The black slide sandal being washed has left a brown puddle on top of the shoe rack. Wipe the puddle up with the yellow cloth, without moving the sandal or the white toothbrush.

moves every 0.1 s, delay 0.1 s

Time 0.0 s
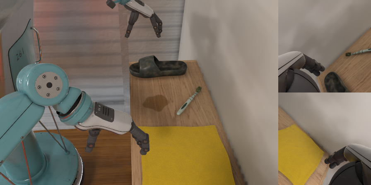C540 R486609333500600500600500504096t515488623i521606624m504606625e416583279 L502608460500600501400500496096t515512623i521394624m504394625e447572525

hold
R509506505
R524516514e526521515
R535522520e535533525
R538524523e535534530
R537524523
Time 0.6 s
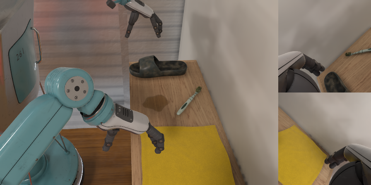C540 R496616339499600500600501504096t515488623i521606624m504606625e425591284 L502608460500600501400500496096t515512623i521394624m504394625e447572525

R537524523
R538524522
R538525522
R537525522
R537524522
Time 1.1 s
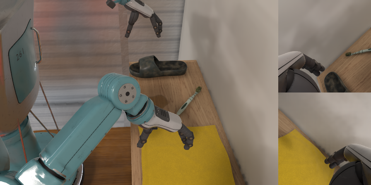C540 R516629351499600500600501504096t515488623i521606624m504606625e440602300 L502607460500600501400500496096t515512623i521394624m504394625e447572525

R537524522e523503527
R537525522e523499526
R528518516e518497518
R513509507e508498507
R503502501
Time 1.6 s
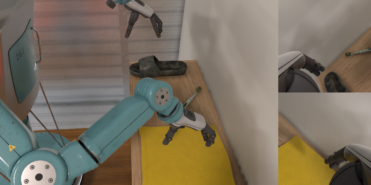C540 R533639361499600499600501504096t515488623i521606624m504606625e452603314 L502608460500600501400500496096t515512623i521394624m504394625e447572525

hold
hold
hold
R500503499
R500519499
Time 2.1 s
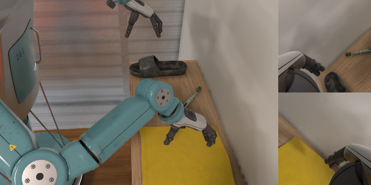C540 R533640361500600500600500504096t515488623i521606624m504606625e452603314 L502608460500600501400500496096t515512623i521394624m504394625e447572525

R500534500
R500535501
R500527500
R500521500
R500518500
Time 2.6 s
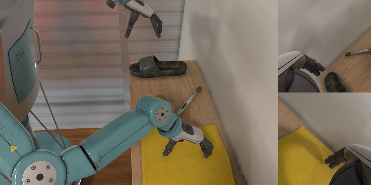C540 R533654360500600500600500504096t515488623i521606624m504606625e450607315 L502608460500600501400500496096t515512623i521394624m504394625e447572525

R500511500
hold
hold
hold
Rt500505501i500495501m500495500
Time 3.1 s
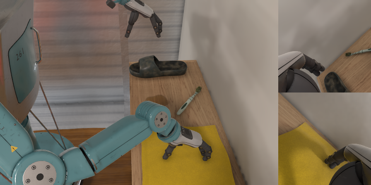C540 R533657361501600500600499504096t515488623i521606624m504606625e449608316 L502607460500600501400500496096t515512623i521394624m504394625e447572525

hold
Rt500505501i500495501m500494500
Rt500508501i500494501m500494501
Ri500494500m500494500
Rt500506500m500494500
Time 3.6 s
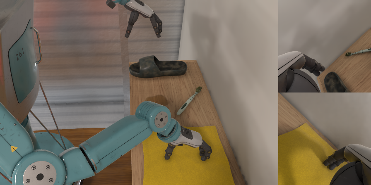C540 R533657361501600500600499504090t515495624i521599626m504600625e449608316 L502608460500600501400500496096t515512623i521394624m504394625e447572525

Rt500505500i500496500m500494500
Rt500505500i500494500m500494500
Rt500507500i500494500m500494500
Rt500507500i500494500m500494500
Rt500507500i500494500m500494500
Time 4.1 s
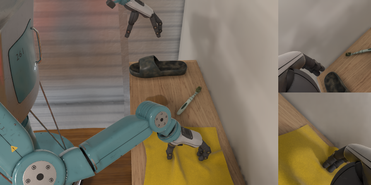C540 R533657361500600500600500504075t515501624i521591625m504592625e449608316 L502608460500600501400500496096t515512623i521394624m504394625e447572525

Rt500507501i500494501m500494501
Rt500507501i500494501m500495501
Ri500495500m500495500
Rm500495500
Ri500496500m500495500
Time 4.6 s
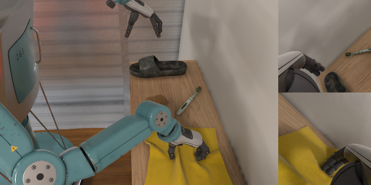C540 R533657361500600500600500504061t514508625i521584626m504585625e449608316 L502607460500600501400500496096t515512623i521394624m504394625e447572525

Ri500495500m500495500
Ri500495500m500495500
Ri500495500m500495501
Rt501503500i500495500m500495501
Rt501499500i500495500m500495500
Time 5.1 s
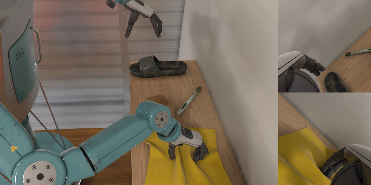C540 R533657361500600500600500504055t514508625i521578625m504578626e449608316 L502607460500600501400500496096t515512623i521394624m504394625e447572525

Ri500495500m500494500
Ri500495500m500494500
Ri500495500m500495500
Ri500494500m500495500
Ri500494500m500495500
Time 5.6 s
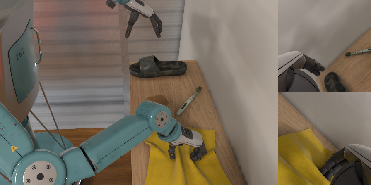C540 R533657361500600500600500504047t515508625i521571626m504570625e449608316 L502607460500600501400500496096t515512623i521394624m504394625e447572525

Ri500494500m500495500
Ri500494500m500495500
Ri500494500m500495500
Ri500493500m500495500
Ri500493500m500495500
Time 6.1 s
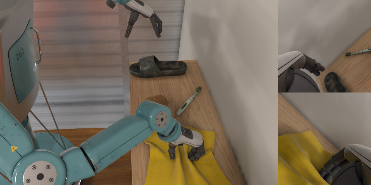C540 R533657361500600500600500504039t515508625i521563626m504562625e449608316 L502607460500600501400500496096t515512623i521394624m504394625e447572525

Ri500493500m500495500
Ri500492499m500495500
Ri500492499m500495500
Ri500493499m500495500
Ri500494499m500495500
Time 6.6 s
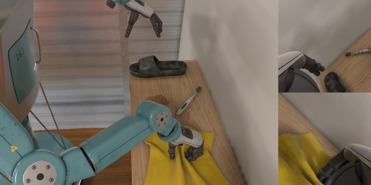C540 R533657361500600500600500504030t515508625i521553626m504554625e449608316 L502607460500600501400500496096t515512623i521394624m504394625e447572525

Ri500495499m500495500
Rm500495500
Rt500514499i499495498m500499499
Rt502529495i498487494m500495496
Rt503542489i497480489m501490494
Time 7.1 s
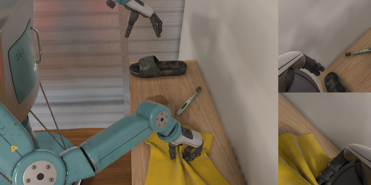C540 R533657361500600500600500504017t515514625i521545624m504547624e449608316 L502607460500600501400500496096t515512623i521394624m504394625e447572525

Rt503537488i497481489m501489495
Rt504534488m501491496
Rt504535488
Rt504536487
Rt504536487
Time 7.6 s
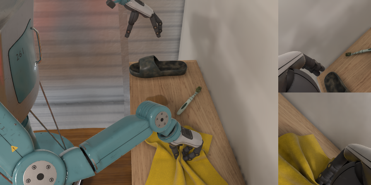C540 R533657361500600500600500504004t515523624i521543623m505543623e449608316 L502607460500600501400500496096t515512623i521394624m504394625e447572525

Rt504537486
R500498500m500491495
R499479500e501497497
R496457499e503491492
R486447499e501488485
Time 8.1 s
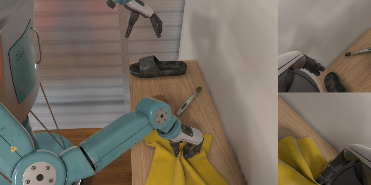C540 R533652361500600500600500504004t515524624i521543623m505544624e450607316 L502608460500600501400500496096t515512623i521394624m504394625e447572525

R474451499e497489481
R465457498e493491480
R461459498e491491481
R459461498e492491482
R461464498e495491485
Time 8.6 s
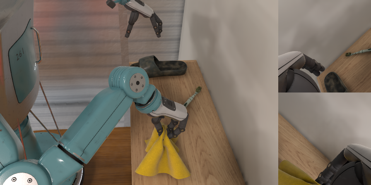C540 R517627360501600500600499504004t515524624i521544623m505544624e447602307 L502607460500600501400500496096t515512623i521394624m504394625e447572525

R475478498
R490491499
hold
hold
hold
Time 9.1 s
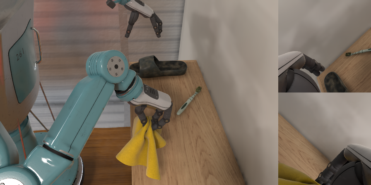C540 R508619359500600500600500504004t515524624i521544623m505544624e446599302 L502608460500600501400500496096t515512623i521394624m504394625e447572525

hold
hold
hold
hold
hold
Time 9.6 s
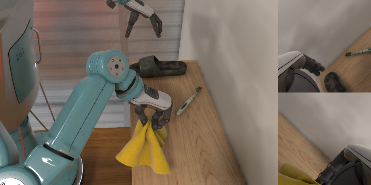C540 R508619359500600500600500504004t515524624i521544623m505544624e446599302 L502607460500600501400500496096t515512623i521394624m504394625e447572525

hold
hold
hold
hold
hold
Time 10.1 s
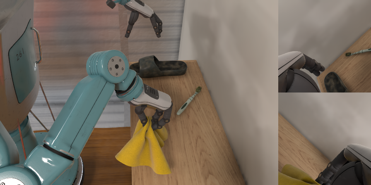C540 R508619359500600500600500504004t515524624i521544623m505544624e446599302 L502608460500600501400500496096t515512623i521394624m504394625e447572525

hold
hold
hold
hold
hold
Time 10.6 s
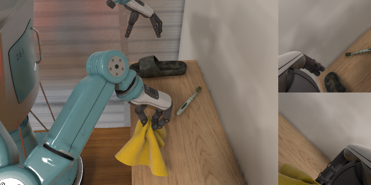C540 R508619359500600500600500504004t515524624i521544623m505544624e446599302 L502608460500600501400500496096t515512623i521394624m504394625e447572525

hold
hold
hold
hold
hold
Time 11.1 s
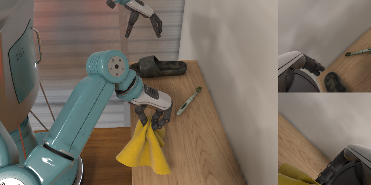C540 R508619359500600500600500504004t515524624i521544623m505544624e446599302 L502608460500600501400500496096t515512623i521394624m504394625e447572525

hold
hold
hold
hold
hold
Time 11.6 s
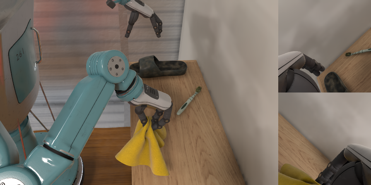C540 R508619359500600500600500504004t515524624i521544623m505544624e446599302 L502608460500600501400500496096t515512623i521394624m504394625e447572525

hold
hold
hold
hold
hold
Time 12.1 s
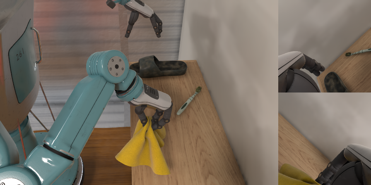C540 R508619359500600500600500504004t515524624i521544623m505544624e446599302 L502608460500600501400500496096t515512623i521394624m504394625e447572525

hold
hold
R502513518500501500500
R503526535500502500500
R504533543500503500500e514512529
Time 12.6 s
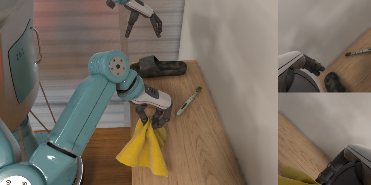C540 R509623364500600500600500503004t515524624i521544623m505544624e447601304 L502607460500600501400500496096t515512623i521394624m504394625e447572525

R504532542500504500500e517501524
R504532542500503499500e521495523
R503532542500503499500e522494525
R503533542501503500500e522494528
R504531541501503500500e521492531
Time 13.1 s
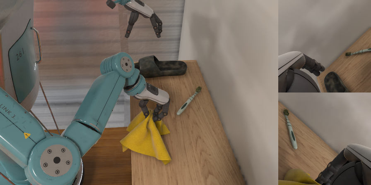C540 R511640386500600499600500497004t515525624i521544623m505544624e456602318 L502608460500600501400500496096t515512623i521394624m504394625e447572525

R503528537500503500500e518492531
R503525532500503500500e515493530
R502522529501503500500e513492528
R502519525501503500500e511492526
R501511515e507495516
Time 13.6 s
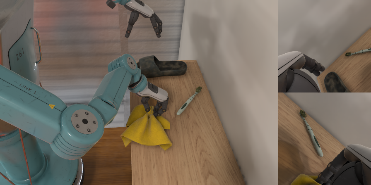C540 R513654404500600500600500491004t514525624i521544623m505544624e466598335 L502607460500600501400500496096t515512623i521394624m504394625e447572525

R500505505e502499506
R500504500500500500500
hold
hold
R494504507500505500500e502500510 L499497500
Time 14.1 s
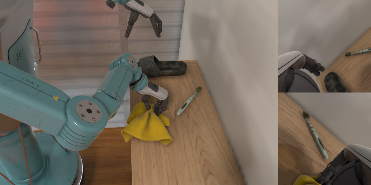C540 R513655407500600500600500490004t514525624i521544623m505544623e468596339 L502607460500600501400500496096t515512623i521394624m504394625e447572525

R489504515500510500500e504498521 L498493501
R486504521500513500500e504497528 L498490502
R486504520500514500500e502497530 L498490501
R487504519500513501500e501496530 L498491501
R490504517500513501500e501494528 L497492501
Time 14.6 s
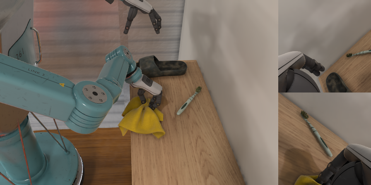C540 R508655415501600500596499471004t513525624i521543623m505544624e470595350 L501603461500600501400500496096t515512623i521394624m504394625e447570526

R498504509500513500500e502493522 L497491501
R508504501501512500500e503491515 L498491501
R518504495501508500500e504489508 L498491501
R523503492500504500500 L498491501
R521504493 L498491501
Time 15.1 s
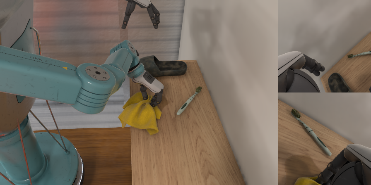C540 R512655417500600500589500454004t512525624i521543623m505544623e471589360 L499599461500600501400500496096t515512623i521394624m504394625e447568526

R516504497 L498491501
R506504503 L498491501
R497504510 L498491501
R486504517 L498492501
R478504522 L498491501
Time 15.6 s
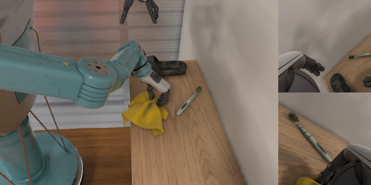C540 R516655419500600500588500453004t512525624i521543623m505545624e472588362 L498594462500600501400500496096t515512623i521394624m504394625e447566527

R476504521 L497491501
R481504517 L497491501
R495504510 L498491501
R509504503 L498491501
R518504497 L498491501
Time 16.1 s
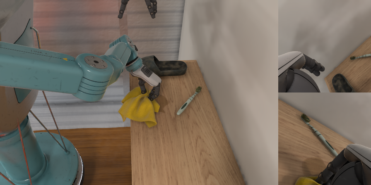C540 R510655426500600500589500454004t512525624i521543623m505544624e469589369 L496589462500600501400500496096t515512623i521394624m504394625e447564527

R522504493 L498492501
R515503494
R507504496 L500499500
hold
hold
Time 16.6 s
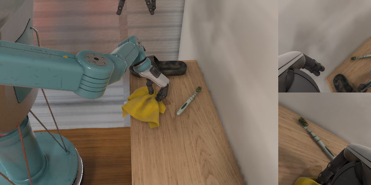C540 R516655425500600500589500454004t512525624i521543623m505544623e470587370 L495586463500600501400500496096t515512623i521394624m504394625e447562527

hold
hold
hold
L502501500
hold
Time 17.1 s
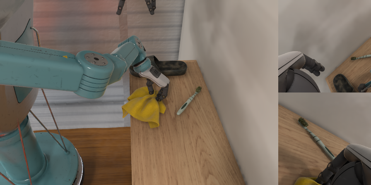C540 R516655425500600500589500454004t512525624i521543623m505544623e470587370 L496586463500600501400500496096t515512623i521394624m504394625e447562527

hold
hold
R507504494500503500500
R515504491500505500500
R517504499500506500500
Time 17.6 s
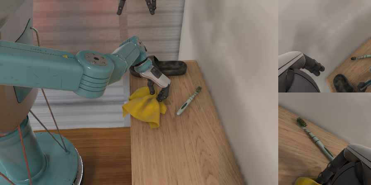C540 R518655424500600500587500451004t512525624i521543623m505544623e470587370 L496586463500600501400500496096t515512623i521394624m504394625e447562527

R514504509499505500500
R511504517500501500500
R507504520500497500500
R497504520500495500500
R485504519500495500500
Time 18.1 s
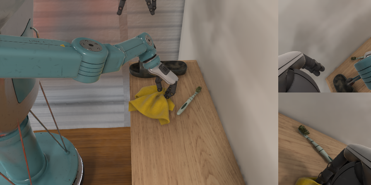C540 R524655430500600499586500449004t512525624i521543623m505545624e465585383 L496586462500600501400500496096t515512623i521394624m504394625e447562527

R475504514501496500500
R470504508501497500500
R474505501
R482505498
R498504494500501502500
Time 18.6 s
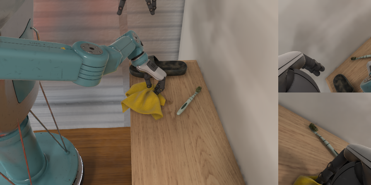C540 R514655435502600500589499454004t512525624i521543623m505545624e466587381 L496586463500600501400500496096t515512623i521394624m504394625e447562527

R513504491500502502500
R525504488499503501500
R529504488500504500500
R523504490500505500500
R512504493500505500500
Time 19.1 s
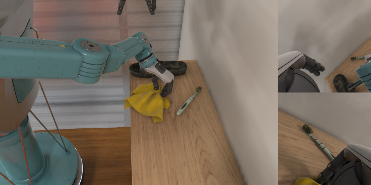C540 R523655431500600500586500449004t512525624i521543623m505544624e466585382 L496586463500600501400500496096t515512623i521394624m504394625e447562527

R496504496
R482504499
R472504499e505511481
R469504498
R479505498
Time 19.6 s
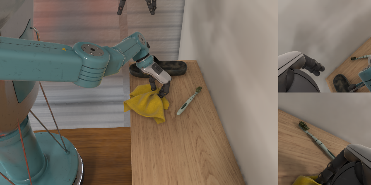C540 R517655430501600500584499446004t512525624i521543623m505545624e466586379 L496586463500600501400500496096t515512623i521394624m504394625e447562527

R490505499
hold
hold
hold
hold
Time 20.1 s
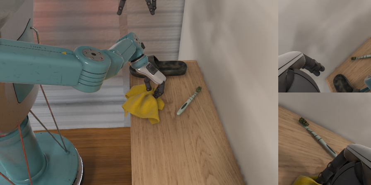C540 R514655429501600500584499446004t512525624i521543623m505545624e467588377 L496586463500600501400500496096t515512623i521394624m504394625e447562527

hold
hold
R503504490500507501500
R510504480500514501500
R514504473499517501500
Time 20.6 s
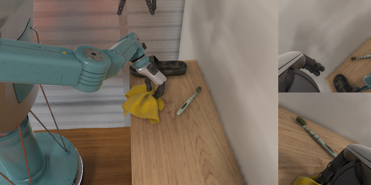C540 R515655427501600501581500441004t512525624i521543623m505545624e467588377 L496586463500600501400500496096t515512623i521394624m504394625e447562527

R514504471499517501500
R511504469500517500500
R509504468500517500500
R508504468499514500500
R507504473499511500500
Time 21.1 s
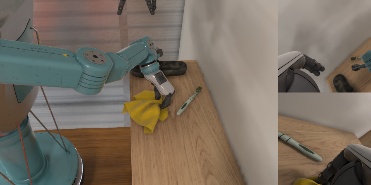C540 R521655413500600501560500420004t511525623i521542623m505545624e468587374 L496586463500600501400500496096t515512623i521394624m504394625e447562527

R507504489
R507504506
R506504518
R501504523500500501500
R492504521
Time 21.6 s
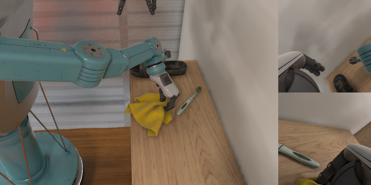C540 R525655413500600500554500416003t510525623i521542623m505545624e467586379 L496586462500600501400500496096t515512623i521394624m504394625e447562527

R484504517
R479504509
R478504503
R491504495
R506504490
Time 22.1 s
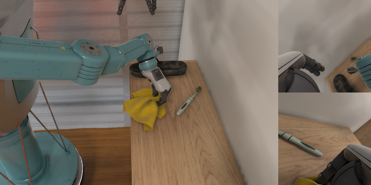C540 R517655419501600500554500416003t510525623i521542623m505545624e465586382 L496586463500600501400500496096t515512623i521394624m504394625e447562527

R517504488
R518504488
R506504489
R491504489
R482504487
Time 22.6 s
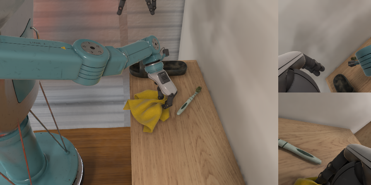C540 R522655414500600500554500416004t510525623i521542623m505545624e466586381 L496586463500600501400500496096t515512623i521394624m504394625e447562527

R481504487
R492504486
R506504484
R514504483
R514504485
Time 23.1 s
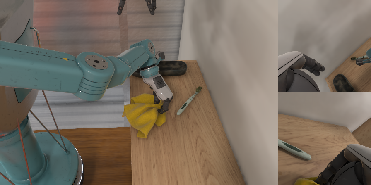C540 R520655408500600500554500416004t510525623i521542623m505545624e470588369 L496586463500600501400500496096t515512623i521394624m504394625e447562527

R502504488500498500500
R489504488500494500500
R484504482499489500500
R485504475499485501500
R491504466500483501500
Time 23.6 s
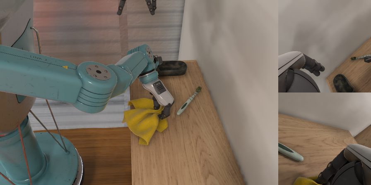C540 R518655401501600500563499422004t511525623i521543623m505545624e472588359 L496586463500600501400500496096t515512623i521394624m504394625e447562527

R496504461500484501500
R498504471499490501500
R499504487
hold
hold
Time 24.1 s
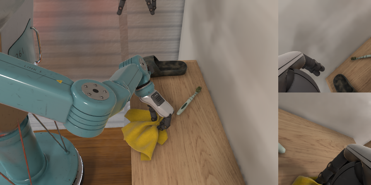C540 R517655390501600500576500435004t512525624i521543623m505545624e473586340 L496586463500600501400500496096t515512623i521394624m504394625e447562527

hold
R515503486500492501500
R530503474500485501500
R539502466499482500500
R539501468499481499500
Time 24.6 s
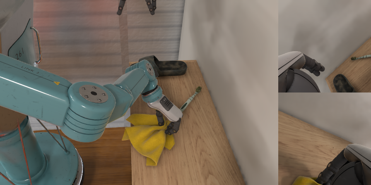C540 R525655383499600501584501445004t512525624i521543623m505544624e473584336 L496586463500600501400500496096t515512623i521394624m504394625e447562527

R539502468500481500500
R537501470500482500500
R524501479500488499500
hold
hold
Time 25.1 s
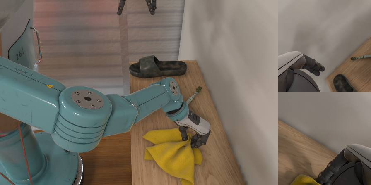C540 R541655371500600500595500469004t513524624i521543623m505544624e473579327 L496586463500600501400500496096t515512623i521394624m504394625e447562527

hold
hold
Rt505533488i498485491m500494496
Rt503519495i500505500m499508500
Rt502501500i501523503m499522502
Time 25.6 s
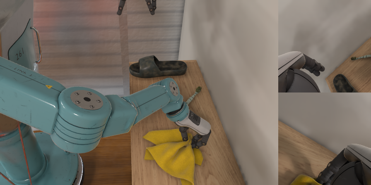C540 R541655371500600500595500470005t513525624i521544623m505545624e473579326 L496586463500600501400500496096t515512623i521394624m504394625e447562527

Rt502494501i500527502m499525502
Rt502490501i500524500m500520500
Rt501490501i500513499m500512500
Rt501492501i500504500m500505500
Rt500494500
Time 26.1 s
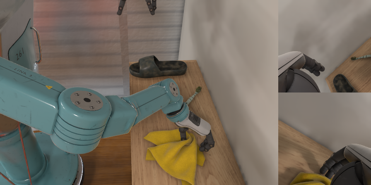C540 R541655370500600500595500470040t516520624i521576625m504574625e472579326 L496586463500600501400500496096t515512623i521394624m504394625e447562527

R500490500500498500500t500494500i500501500m500502500
R500472500500494500500i500501500
R498457497500491500500t500496500i500503500m500503500
R492455493500491500500t500501500
R486459487500491500500t499500500i500504500m500504500
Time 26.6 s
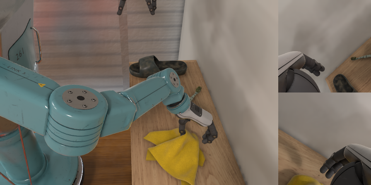C540 R540643370501600500598499479049t516513624i521577625m504577625e472574321 L496586463500600501400500496096t515512623i521394624m504394625e447562527

R479464480500490501500
R474468476500490501500t500498500i500504500m500504500
R472471474500491501500t500498500i500502500
R471473474500491501500t500497500i500503500m500503500
R472473474500490501500
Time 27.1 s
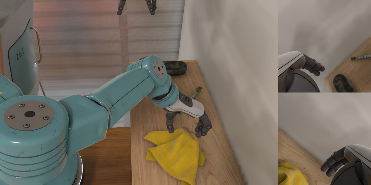C540 R528625359501600500600499495055t515512624i521582625m504582625e463563302 L496586463500600501400500496096t515512623i521394624m504394625e447562527

R478479480500492501500t500498500i500502500m500502500
R489489490
hold
R500500500500500500500
hold
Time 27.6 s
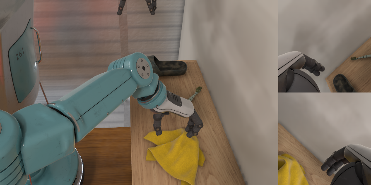C540 R520618352500600500600500504059t515510624i521584625m504584625e453559291 L496587463500600501400500496096t515512623i521394624m504394625e447562527

hold
R500501500
hold
hold
hold
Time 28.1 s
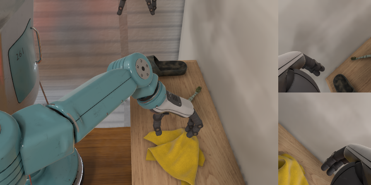C540 R520618352500600500600500504059t515509624i521584625m504584625e453559291 L496586463500600501400500496096t515512623i521394624m504394625e447562527

hold
hold
hold
hold
hold
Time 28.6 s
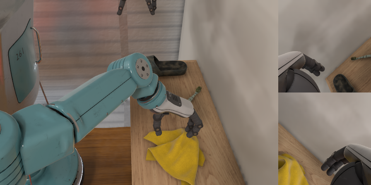C540 R520618352500600500600500504059t515509624i521584625m504584625e453559291 L496586463500600501400500496096t515512623i521394624m504394625e447562527

hold
hold
hold
hold
hold
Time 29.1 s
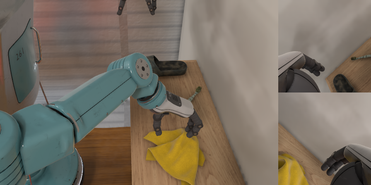C540 R520618352500600500600500504059t515509624i521584625m504584625e453559291 L496586463500600501400500496096t515512623i521394624m504394625e447562527

done
